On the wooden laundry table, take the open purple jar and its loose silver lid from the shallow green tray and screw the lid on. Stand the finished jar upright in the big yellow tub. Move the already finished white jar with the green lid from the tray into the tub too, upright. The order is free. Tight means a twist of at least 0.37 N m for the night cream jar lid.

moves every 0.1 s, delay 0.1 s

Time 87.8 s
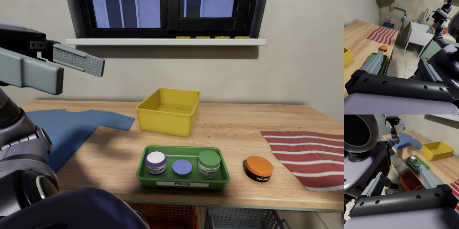C526 R565504252422540549545481587094e620545193 L474510303595532500502494400094e412559327

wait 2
L501500501
L503500503499499500500
L505501504498499501500
L506501505498499501500e502500502
L508501507497498501500e505498504
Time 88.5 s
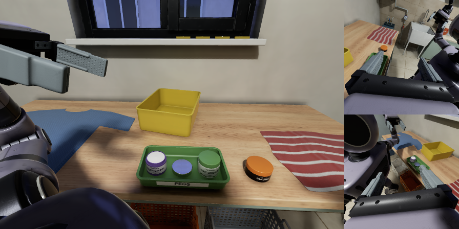C526 R565504252422540549545481587094e620545193 L476510305594533501503492400094e412559327

L510502509496498501500e504500503
L511503510496498502500e504499503
L513503512496497502500e504499503
L515504512496497502500e504499503
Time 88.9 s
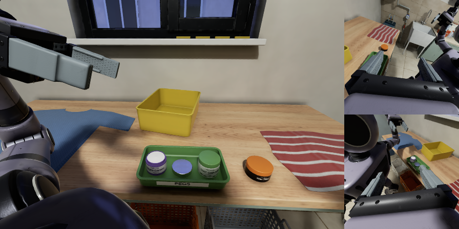C526 R565504252422540549545481587094e620545193 L480511309594535502507486401094e414558329

L516505513496497503500e504499504
L518506514495496503500e506498505
L519508514495495503500e506497504
L520510514495495504500e506499505
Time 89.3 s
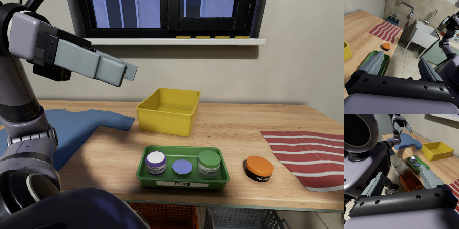C526 R565504252422540549545481587094e620545193 L488514315592539504513479403094e416558331

L521510514496496504500e506498505
L522512515496495504500e507498505
L523514515496494505500e507498506
L522515514497495505500e508498506
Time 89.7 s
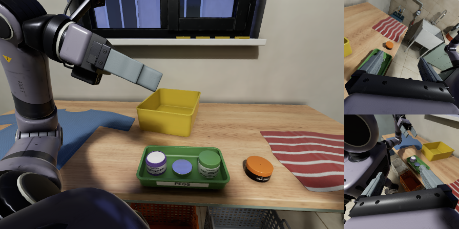C526 R565504252422540549545481587094e620545193 L498519322588546507522474406094e419556333

L522517513498495505500e508497505
L523519512498495505500e507499505
L522520512498494505500e508498505
L521521511499494505500e507496504
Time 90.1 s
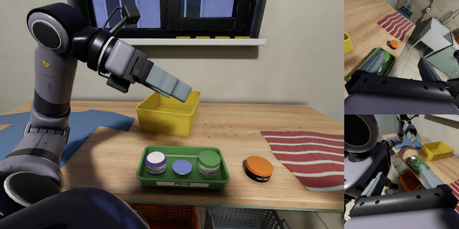C526 R565504252422540549545481587094e620545193 L508527328584554512531472409094e422555335

L520522510499495506500e507497505
L519523509500495506500e507497505
L518523509501495505500e507497504
L516524508501496505500e507497503
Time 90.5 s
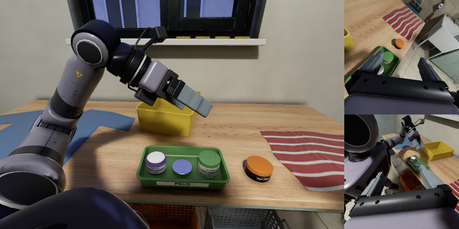C526 R565504252422540549545481587094e620545193 L517537332577561518541475412094e425553337

L515524507501496506500e505496504
L513523507502496505500e504493502
L511523506503496505500e502494502
L510523505503497505500e504497503
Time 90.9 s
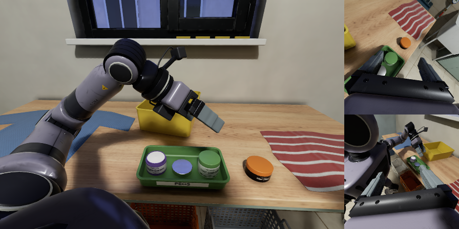C526 R565504252422540549545481587094e620545193 L523548336570567524548481414094e427552339

L508522505503497504500e504498502
L507521504503497504500e503496502
L506519504503498504500e503495502
L505518503502498504500e504495502
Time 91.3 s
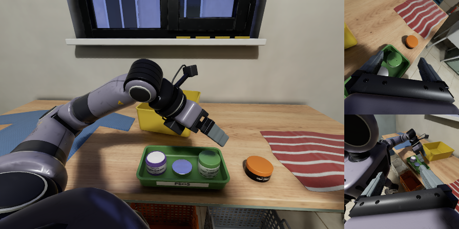C526 R565504252422540549545481587094e620545193 L527558338564570531553489416094e429550340

L503517503502498504500e502497502
L502515503503499503500e500498501
L502514503503499502500e502497500
L501513502502499502500e501497500
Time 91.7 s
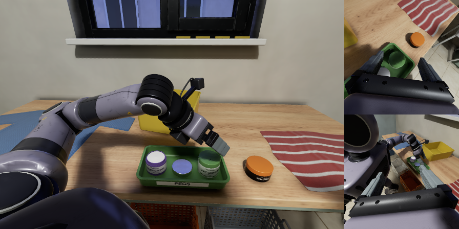C526 R565504252422540549545481587094e620545193 L528565339559572535555495417094e430548341

L501510501502499502500e502497501
L500508501e501498500
L500507501501500501500e502498499
L500505501501500501500e501499500
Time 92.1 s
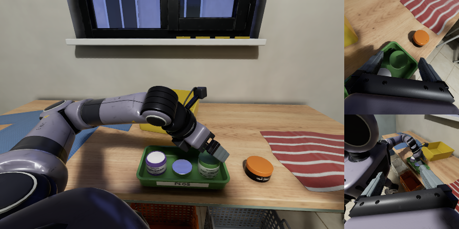C526 R565504252422540549545481587094e620545193 L529569340557573538556499417094e430548341

L500504500500500501500e502499500
hold
hold
hold
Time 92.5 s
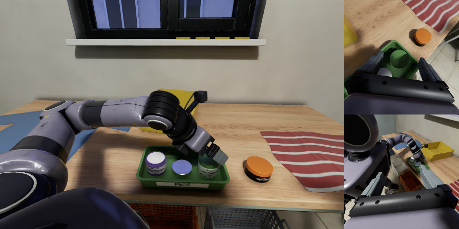C526 R565504252422540549545481587094e620545193 L529571340556573538556500417094e431548341

hold
L502506502500500500486
L504512504
L505517505
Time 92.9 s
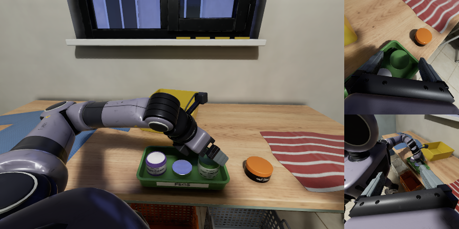C526 R565504252422540549545481587094e620546193 L529574341556574538556500417094e431549341

L506519506
L505517505501499500500
L503513503
L502506502
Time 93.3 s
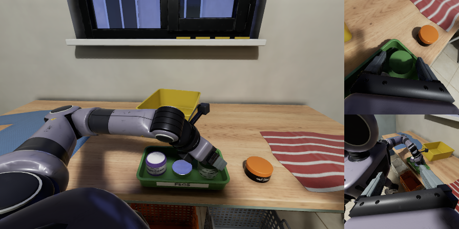C526 R565504252422540549545481587094e620545193 L531581343556573539557501418080e432552341

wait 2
L500500500500500500460
L500500500500500500460
L500500500500500500460
hold
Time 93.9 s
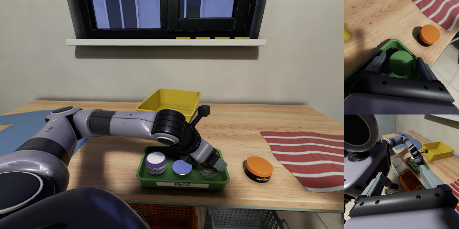C526 R565504252422540549545481587094e620546193 L532582343556573539557501418071e432552341

L500500500499500500460
L500500500499500500490
L500500500500500500490
L500500500500500500490
hold
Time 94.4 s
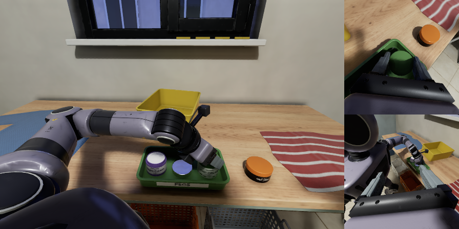C526 R565504252422540549545481587094e620546193 L532582343556574539557500418061e432552341

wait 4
L500491500
L499480502
L497468509500498500500
L493461518501495500500
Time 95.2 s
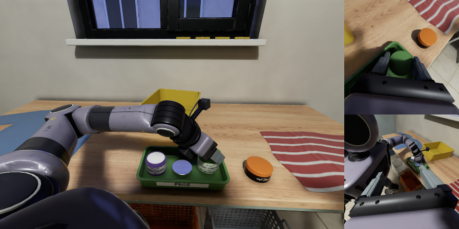C526 R565504252422540549545481587094e620545193 L531574345555574539558500419061e432550341

L490461527501492499500
L487465534500491499500
L485467539500490500500
L484470540500489500500
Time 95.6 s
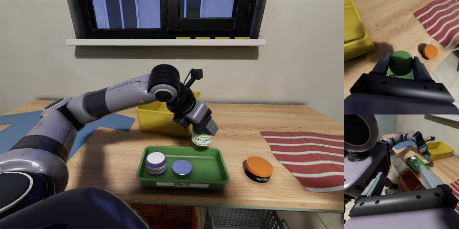C526 R565504252422540549545481587094e620546193 L525557359550573546568500427061e431545341

L483475542500489500500
L481481545501490500500e495493499
L480487546501490500500
L479491548501489499500
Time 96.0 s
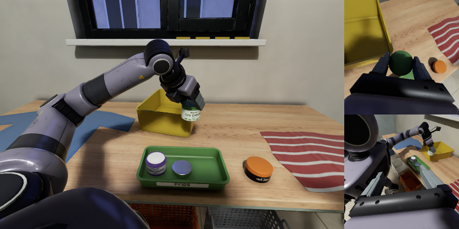C526 R565505252422540549545481587094e620546193 L516549379541574553579500439061e430543341

L479496548500489499500
L478499548500490500500
L478500548501490500500
L479500547501489500500
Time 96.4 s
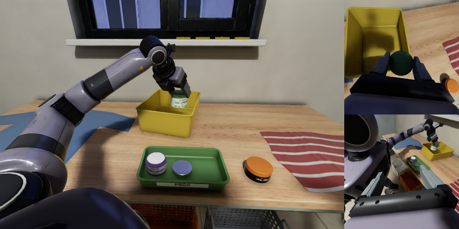C526 R565505252422540549545481587094e620546193 L506548400533573559588499452061e430543341

L479504547500489500500
L481510546501490500500
L484522539501490500500
L489533532501490500500
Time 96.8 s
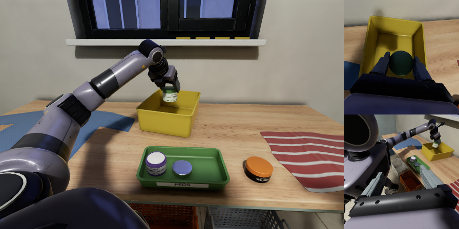C526 R565505252422540549545481587094e620546193 L497554419523574564594500467061e434544342

L494541524501490500500
L498544516500492500500
L501540511500496500500
L503536509e501505500
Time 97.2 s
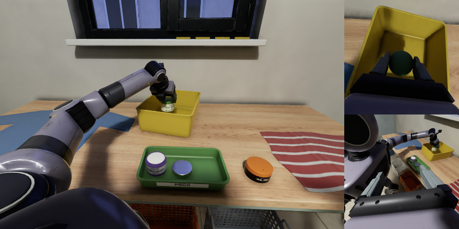C526 R565505252422540549545481587094e620546193 L495572428515573566597500478061e436549343

L502526506e501505500
L501515503e502504501
L501511501
L501509501500500500521
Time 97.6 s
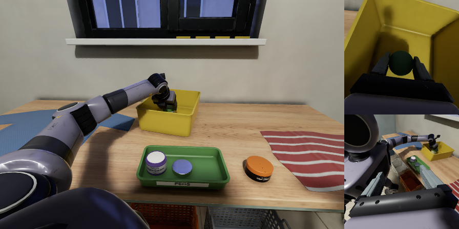C526 R565504252422540549545481587094e620545193 L496580430515573566597500478061e436550343

L500506500
L500502500
hold
hold
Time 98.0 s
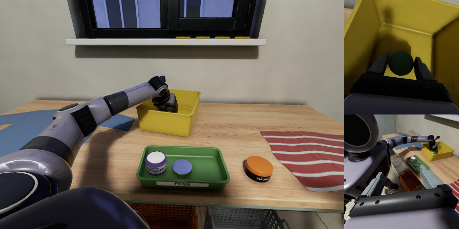C526 R565504252422540549545481587094e620545193 L496582430515573566597500478082e436550343

hold
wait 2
R499507508501503501500 L499490497
R498516517501506502500 L498479493
R497526526502509504500 L497468486500503500500
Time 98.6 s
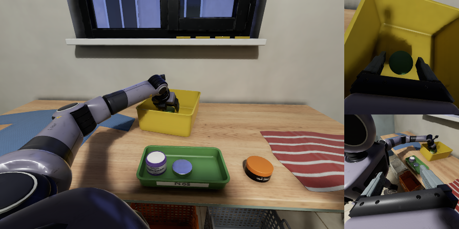C526 R565507256424539552549481585094e620548193 L495577428515573566597500478082e435549342

R496533534503512505500 L497461479500507500500
R495536538503513505500 L495459472500511501500
R495537539503514505500 L495463465499515501500
R495538539503514505500 L495474458499518501500
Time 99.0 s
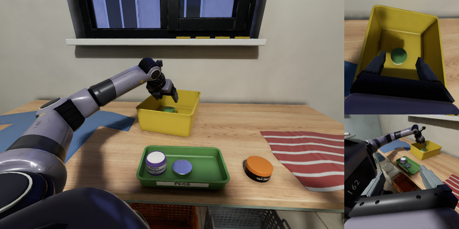C526 R562523272433531567566482573094e618560191 L494560416525574563593500463082e427545339

R496539540503514505500 L496484450499519501500
R496538540503514506500 L497495447498518501500
R495538540503514506500 L497501445498518501500
R496538539503514505500 L497505445499518501500
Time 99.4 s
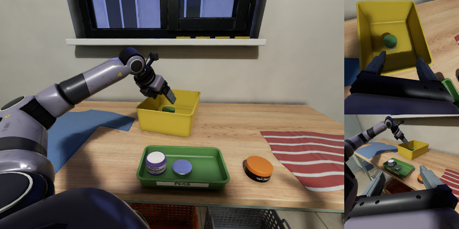C526 R560540290446522581581486557094e614570193 L493556394540575553579501439082e412541330

R496538538503514505500 L497508446499518501500
R496537538503514505500 L496512447498518501500
R496537539503514506500 L496515447498518501500e476495472
R496537540503514506500 L495517448498518501500
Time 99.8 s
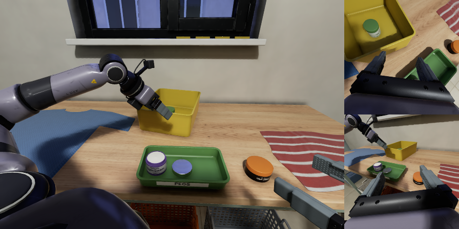C526 R558556307463514592592491539094e605585201 L491561370552576539559501420082e400537317

R497535541502515505500 L495519449498518501500
R497531542502514505500 L495520450499518501500
R498528543502513505500 L495519453499517501500
R499520534502511504500 L496515465499513501500
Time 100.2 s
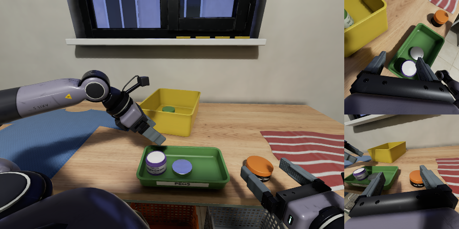C526 R556570326481509598598498519094e584599211 L489569348559577524536501407082e392535303

R499513523501508503500 L497510476499508500500
R500506512 L499505487499504500500
hold
hold
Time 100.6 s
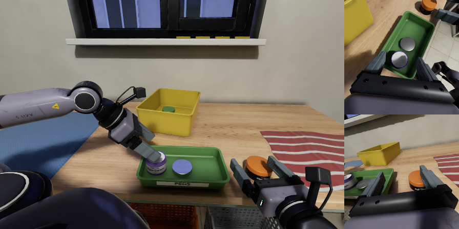C526 R555573332488507599599500512094e576602215 L489571341560578519529500404082e391535300

hold
R500501500 L502508501
L504517502
L505522503
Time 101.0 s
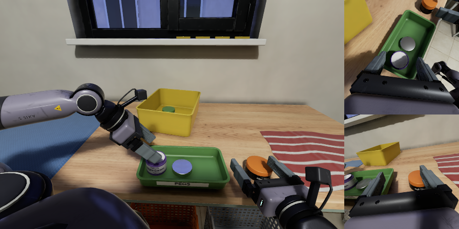C526 R556574332488507599599500512094e576602215 L490575342560578518529500404082e391535301

L505523503
L505521503500499500500
L504517502
L502509501
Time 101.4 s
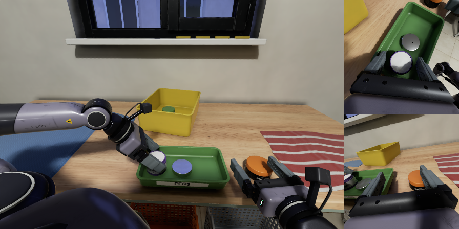C526 R556574332488507599599500512094e576602215 L492584343560578518529500404082e393534304

hold
L500500500
L500500500500500500460
L500500500500500500460
L500500500500500500460
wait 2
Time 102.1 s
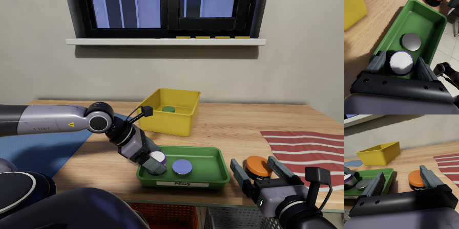C526 R556574332488507599599500512094e576602215 L492585343560578519530500404073e393534304

L500500500500500500460
L500500500500500500490
L500500500500500500490
L500500500500500500490
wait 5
L500492500e500506500
L500481500e499506499
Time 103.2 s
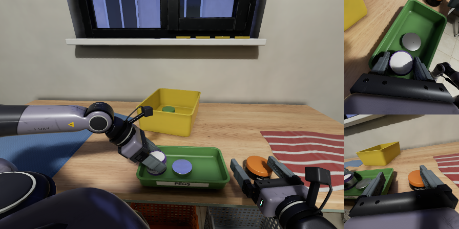C526 R556574332488507599599500512094e576602215 L492584343560578519530500404063e393535304

L501468500
L504460500
L519466502
L535477505
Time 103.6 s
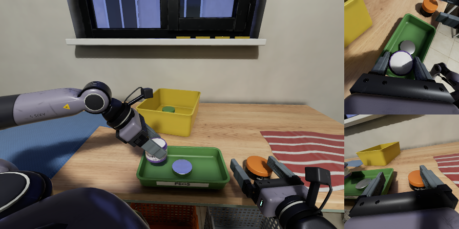C526 R556574332488507599599500512094e576602215 L496569344560578519530500404063e395536309

L545488506
L548494506
L549497506
L549497506500500499500
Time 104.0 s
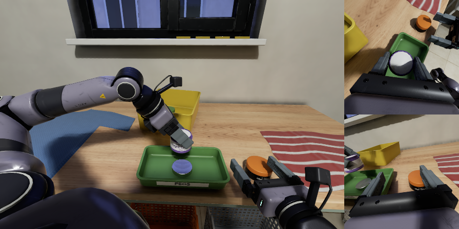C526 R556574332488507599599500512094e576602215 L517565347560578519530500404063e414542331

L548497504e551510530
L548498503e550506524
L548502498
R500500500 L547505492500501500500
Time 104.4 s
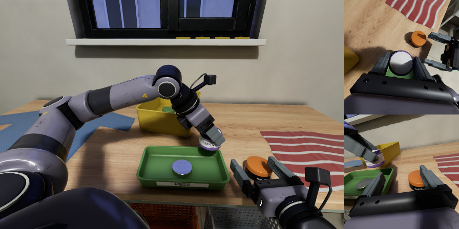C526 R556574332488507599599500512094e576602215 L538565348560578518530500404063e437546343

L544509487
L538511484
L527509485
L518506489
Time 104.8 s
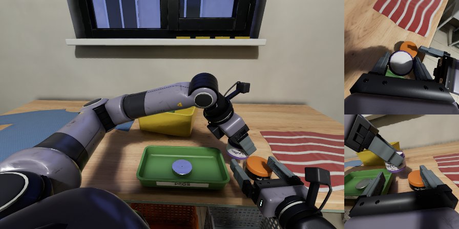C526 R556574332488507599599500512094e576602215 L555569342560578518529500404063e454549346

L508503495
hold
hold
hold
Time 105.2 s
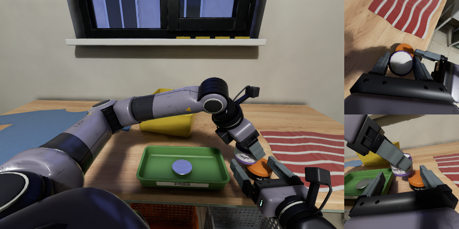C526 R556574332488507599599500512094e576602215 L558570341560578518529500404063e457549346

hold
R500499506500500500490
R499499512
R498498516 L500500500
R499498518
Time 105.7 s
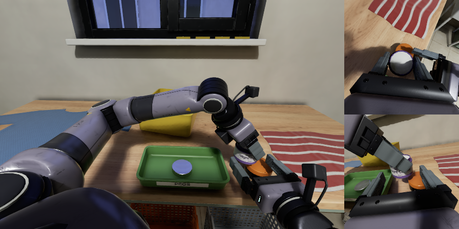C526 R555574336488507599599500512084e575600219 L558570341560578518529500404063e457549346

R499498516
R499499512
R499500506
hold
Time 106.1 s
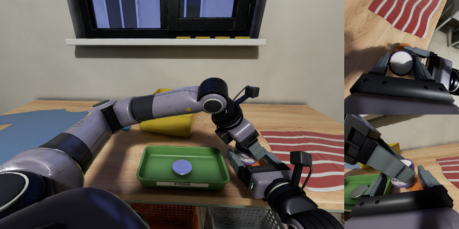C526 R555573342488507599599500512084e574598223 L558570341560578518529500404063e457549346

hold
R500500500500500500460
R500500500500500500460
R500500501500500500460
R500499501500500500460
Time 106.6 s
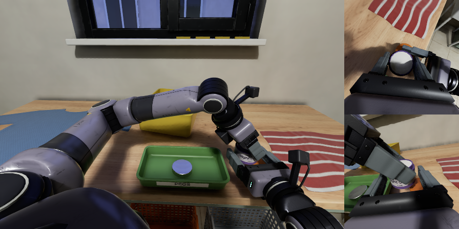C526 R555573342488507599599500512063e574598223 L558570341560578518529500404063e457549346

R499499500500500500490
R499499500500500500490
R499500500500500500490
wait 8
L501500500500500500517
hold
hold
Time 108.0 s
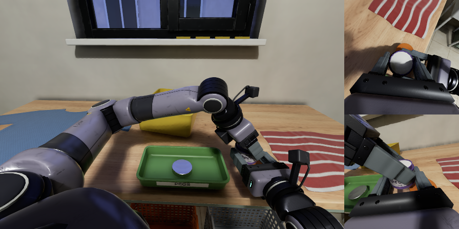C526 R555573342488507599599500512062e574598223 L557570341560578518529500404063e457549346

hold
L500500500
R501499500
L498496499
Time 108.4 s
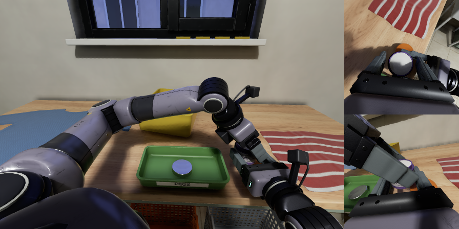C526 R555573342488507599599500512062e574598223 L558570341560578518529500404080e457549346

L495488498
L487481498499498500500
L478478498497495502500
L470485500494489505500
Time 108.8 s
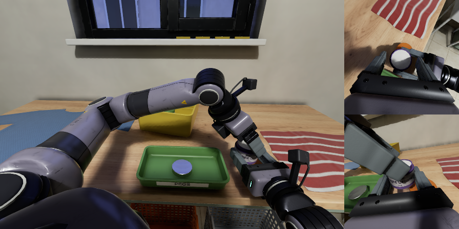C526 R555573342488507599599500512062e574598223 L552563340559579519532499405080e454546347

L464499502491481509500
L462509504488477511500
L462513504487475512500
L461514504487474512500
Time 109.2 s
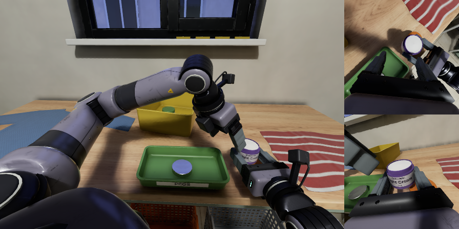C526 R555573342488507599599500512062e574598223 L536565341540589521562491422080e449544346

L461514503487475512500e486496498
L462515502487475512500
L463516501487475512500
L467520501488476512500
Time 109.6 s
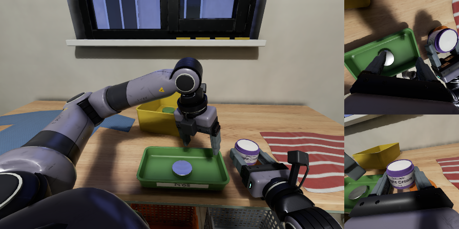C526 R555574342488507599599500512062e574598223 L519572342517598513588491454080e442544345

L472523501489477511500
L481522500490481509500
L491518499493486507500
L497511499496492504500
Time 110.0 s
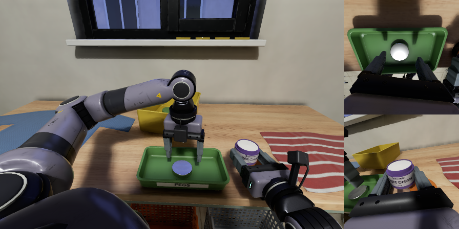C526 R555574342488508599599500512062e574598223 L510581341501600501598499482080e439546344

L500505499
L500501500
L500500500500500500500
hold
L500503500
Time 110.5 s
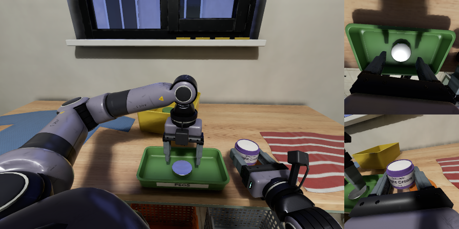C526 R555574342488507599599500512062e574598223 L510582341500600500599500485080e439546344

L500508500
L500514501
L499518501
L499518501
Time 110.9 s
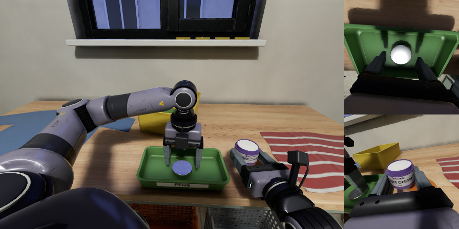C526 R555574342488507599599500512062e574598223 L510588341500600500599500485080e438548343

L500514501
L500509501
hold
L500501500
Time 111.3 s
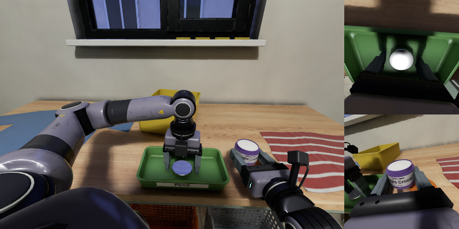C526 R555574342488507599599500512062e574598223 L509593342500600500599500485080e438549343

L500500500500500500460
L500500500500500500460
L500500500500500500460
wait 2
L500500500500500500460
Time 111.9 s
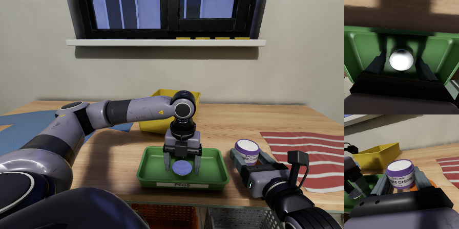C526 R555574342488507599599500512062e574598223 L509593342500600500599500485062e437549343

L500500500500500500490
L500500500500500500490
L500500500500500500490
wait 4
L500492500
L500481500500499500500
L500468500500494500500
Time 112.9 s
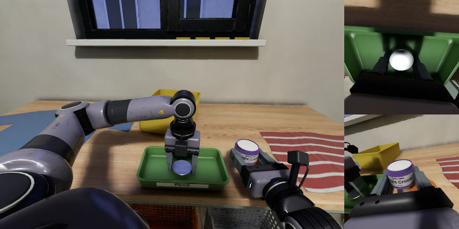C526 R555574342488507599599500512062e574598223 L509590342500600500599500485062e438548343

L501460499500488500500
Re500501500 L507457497500485500500e516481504
L516459494499483501500e522473504
L529470490499483501500e530471504
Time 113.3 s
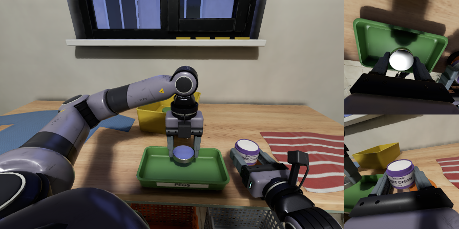C526 R555573342488507599599500512062e574598223 L512572341500600500600500504062e445540345

L540482486499483500500e537469501
L545488484500480500500e542471498
L545489485500478500500
L543490486500479499500
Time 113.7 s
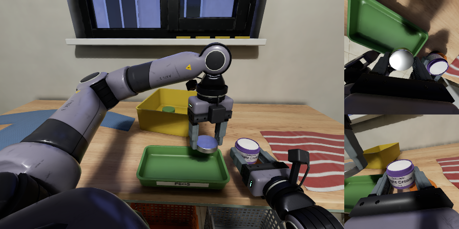C526 R555573342488507599599500512062e574598224 L529563336499600500594501533062e463527345

L540491486500481499500e536482491
L530493489500485500500e525483491
L520495493500490500500e517490493
L510498497499495499500
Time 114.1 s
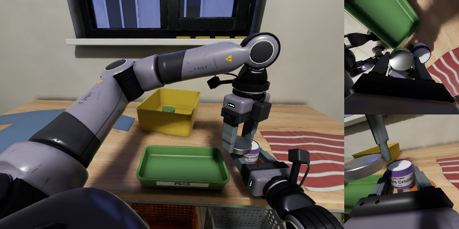C526 R555573342488507599599500512062e574598224 L545560331499600500582500557062e476521342

hold
hold
hold
L506501508
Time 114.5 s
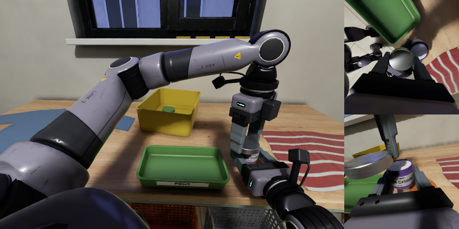C526 R555573342488507599599500512062e574598223 L546559330500600500581500559062e476521342

L512502516
L516503521
L516504521
L511507514
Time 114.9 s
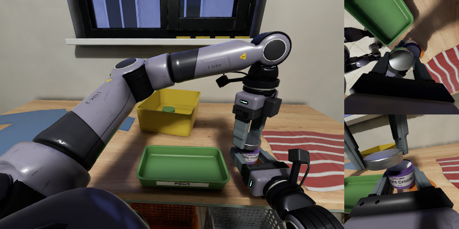C526 R555573342488507599599500512062e574598223 L552560338500600499581501559062e482522341

L506510507
L502510502
L500509500
L500508500
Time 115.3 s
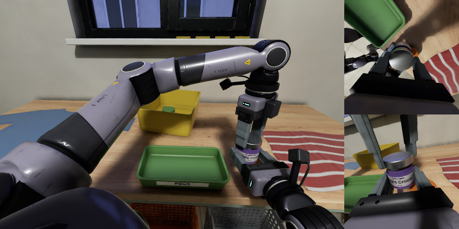C526 R555573342488507599599500512062e574598223 L554564341500600500581500559062e482524341

L500507500
L500504500
hold
R500498500501500500500
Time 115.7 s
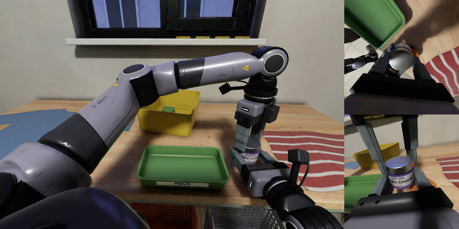C526 R555573342488508599599500512062e574598223 L554566341500600500581500559062e482525341

hold
L499501500500504500500
L500501500501523500500
L500502500501543500500
L501502500501552500500
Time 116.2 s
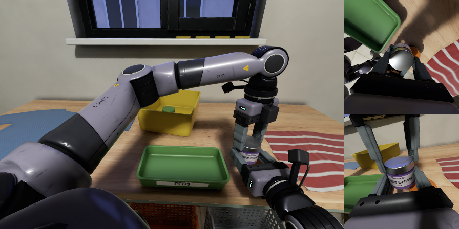C526 R555573342488507599599500512062e574598223 L554566341500600500596500529062e483526341

L501502500501555500500
L501501500501554499500
L501501500501555499500
L501501500502555499500
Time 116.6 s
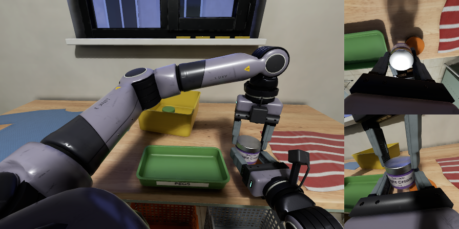C526 R555573342488507599599500512062e574598223 L554566341500600499586500449062e484527341

L501502499502555499500
L501501499501555499500
L501501499501555499500e500500500
L501501499501555499500
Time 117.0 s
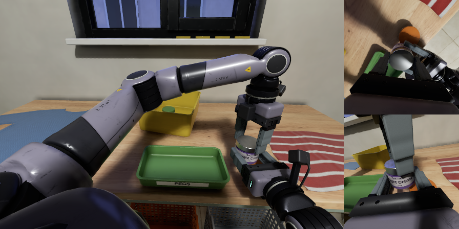C526 R555573342488507599599500512062e574598223 L555566340500600500520500402062e484528341

L501501499501554499500
L500501498501554498500
L500501498501554498500
L500501498501554499500
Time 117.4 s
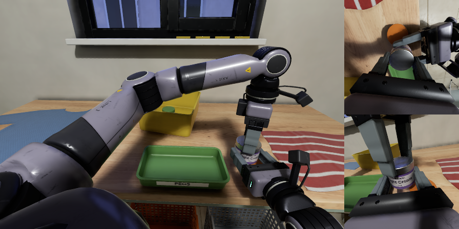C526 R555573342488506599599499512062e574598223 L554566340499600500442499418062e484529341

L501501499501555499500
L500501499501555498500
L499500499501555498500
L499500499501555498500
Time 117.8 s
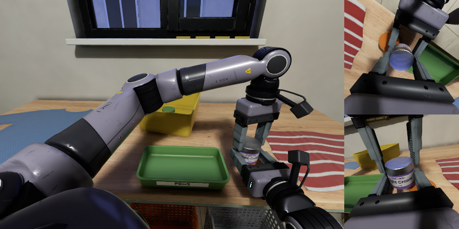C526 R555573342488506599599499512062e574598223 L554566340499600500401499487062e484530342

L500501499500554498500
L500501499500546499500
L500500499500538499500e496494500
L500500499500530498500e496489500
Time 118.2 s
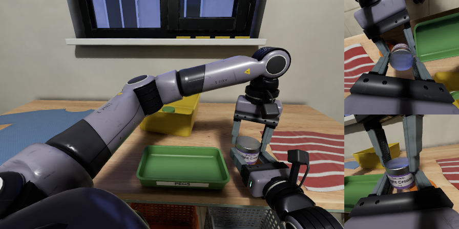C526 R555573342488507599599499512062e574598223 L554567340499600500416499555062e484530342

L500500499500523498500
L500500499499518499500
L500500499499514499500
L500500499499509499500
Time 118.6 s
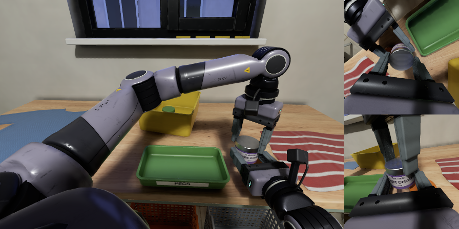C526 R555572342490507599599499510062e573598223 L554566340499600500433499574062e483528341

hold
hold
L500500498500502499518
hold
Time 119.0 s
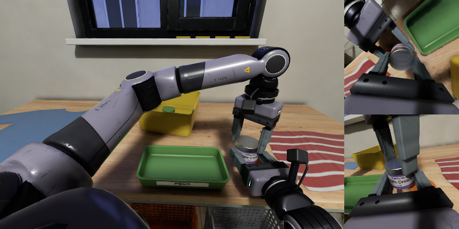C526 R555572342490507599599499510062e573598223 L554566340499600500434499575062e483528341

hold
hold
L500500500499500500500
L500499500497492502500
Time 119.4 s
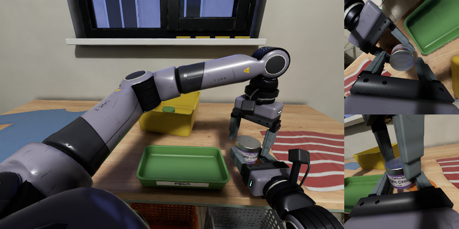C526 R555572342488507599599500512062e574598223 L554566340499600500435500576080e483529342

L500499501495483504500
L501500500493474506500e507494496
L501500499490466507500
L501498498487460506500e503499499
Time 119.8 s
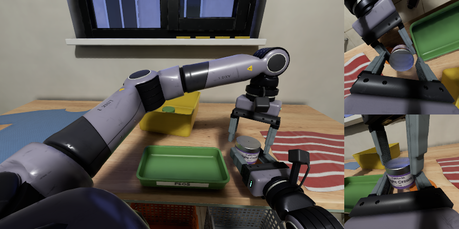C526 R555573342488507599599500512062e574598223 L554567340494599488411500546080e486528340

L501500498485457505500
L501499499484457503500
L502499499483456500500
L502499500484456497500
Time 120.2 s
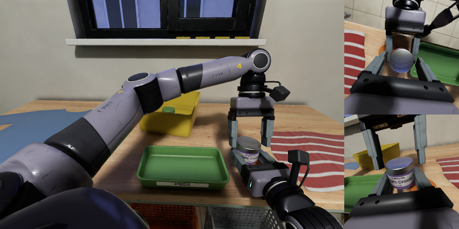C526 R555573342488507599599500512062e574598223 L555567339508593464402500481080e481531343

L502499500485456495500
L503499500487457492500
L503499501488457490500
L502499501490461490500
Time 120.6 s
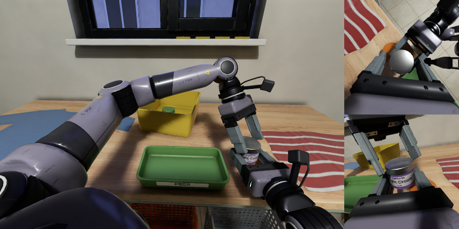C526 R555573342488507599599500512062e574598223 L556567339545582464436501423080e461537347

L502499501492467490500
L502499502495474492500
L501500502497482495460
L501500501498491497460
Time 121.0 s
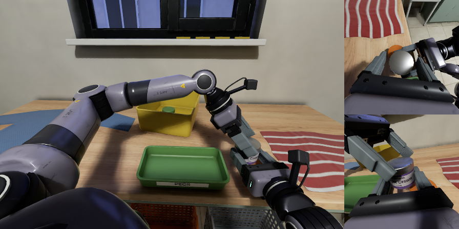C526 R555573342488507599599500512062e574598223 L557566340566573481472500404080e449539346

L500500500499498499460
L500500500500500500500
L500500500501500500490
L500500500501500500490
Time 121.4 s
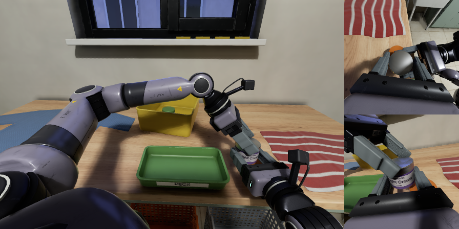C526 R555573342488507599599500512062e574598223 L557566340567572482474500403062e448539346

L500501501500500500490
hold
L500500500
hold
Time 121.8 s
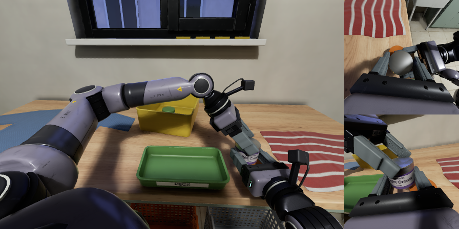C526 R555573342488507599599500512062e574598223 L557566340567572481474499403062e448539346

L500500500
hold
hold
R500500500500500500522
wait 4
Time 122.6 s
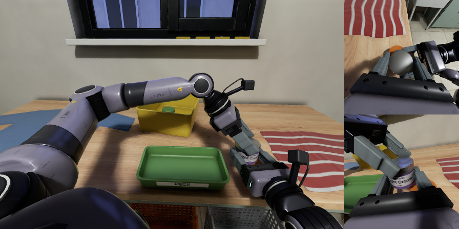C526 R555573342488507599599500512084e574598223 L557567340567572482474500403062e448539346

hold
L500493500
L500484501
R501499495 L497476510500497500500
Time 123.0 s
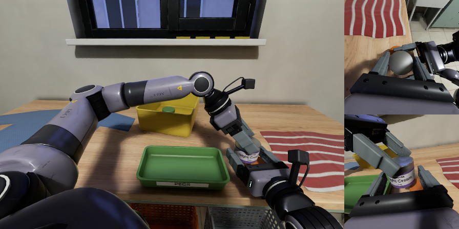C526 R555573342488507599599500512084e574598223 L557563340567572482474499403062e449538346

R501496487 L491471524500492500500e494487498
R502493477 L485473538500487500500
R504490467 L482481547500483500500
R504490467e512507478 L482488551500481500500
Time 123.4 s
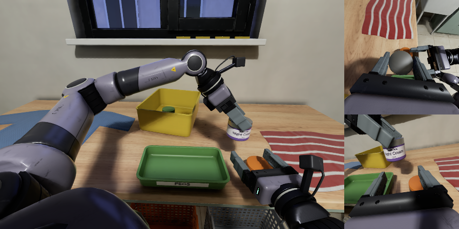C526 R556570332488507599599500512084e576601217 L551553355569572494492499400062e445534345

R503493475 L481490552500480500500
R501496485 L480491552501481500500
L479492553501481500500
L477493553500480500500
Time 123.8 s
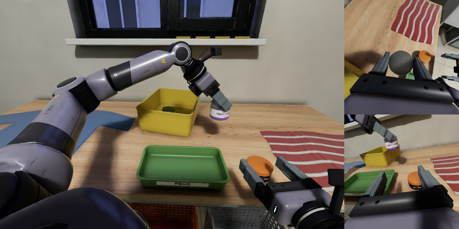C526 R557568325488507599599500512084e579602212 L542549379568572515522500402062e441533344

R500500500 L476495552500480500500e497496499
L476497551500480500500e499494499
L476498552500480499500
L476500552500481500500
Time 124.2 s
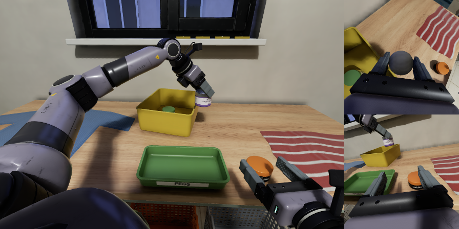C526 R557568325488507599599500512084e579602212 L530547402560572535551499414062e440531343

L475501551500481500500
L475502551501480500500
L475504551501480500500
L478513547500481500500
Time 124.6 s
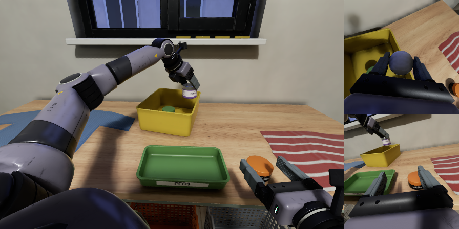C526 R557568325488507599599500512084e579602212 L518548424547572551574499432062e446531345

L481525543500480500500
L487536534500481501500
L494545523500483501500
L500546515501488500500
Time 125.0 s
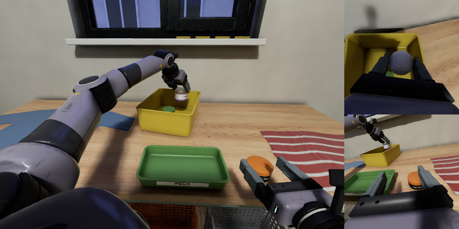C526 R557568325488507599599500512084e579602212 L511563439530572562590500456062e454534346

L503543511501494500500
L504534508
L503523505
L502514502
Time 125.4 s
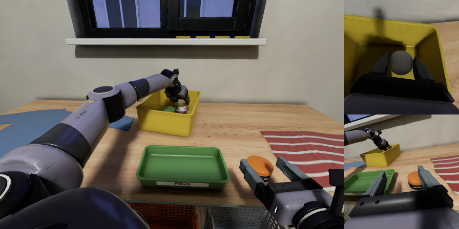C526 R557568325488507599599500512084e579602212 L512578443527572564592500461062e459540347

L501510501
L501508500500500500520
hold
hold
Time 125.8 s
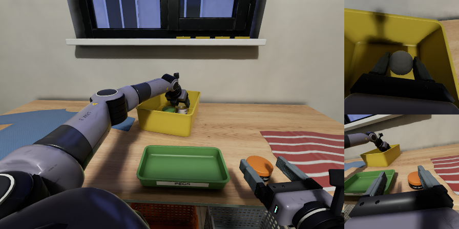C526 R557567325488507599599500512084e579602212 L513580444527571565592501461067e459542347

hold
hold
hold
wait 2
L499492497
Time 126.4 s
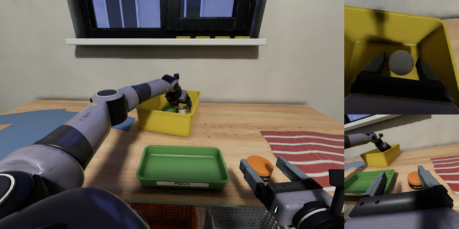C526 R557568325488507599599500512084e579602212 L513581443527572564592500461082e459542347

L497482494
L494470488e480485499
L492462482e474481497
L490460477
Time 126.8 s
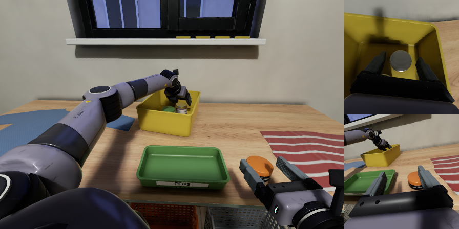C526 R557568325488507599599500512084e579602212 L511572439527572564592500461082e451536346

L488461473
L487462473499501500500
L488465474
L491474480
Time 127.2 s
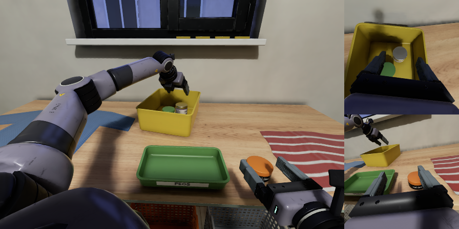C526 R557568325488507599599500512084e579602212 L506554428528572564592500461082e439532343

L494483487
L498492494
L500498498
hold
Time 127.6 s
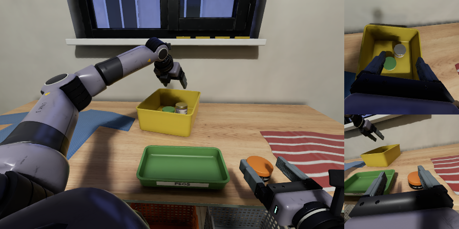C526 R557568325488507599599500512084e579602212 L504548423527572564592500461082e437531342

hold
hold
hold
hold
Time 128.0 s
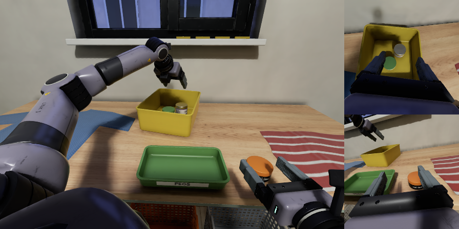C526 R557568325488507599599500512084e579602212 L504548423527572564592500461082e437531342

hold
hold
hold
hold
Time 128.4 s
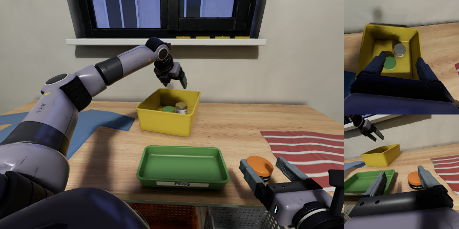C526 R557568325488507599599500512084e579602212 L504548423527572564592500461082e437531342

done
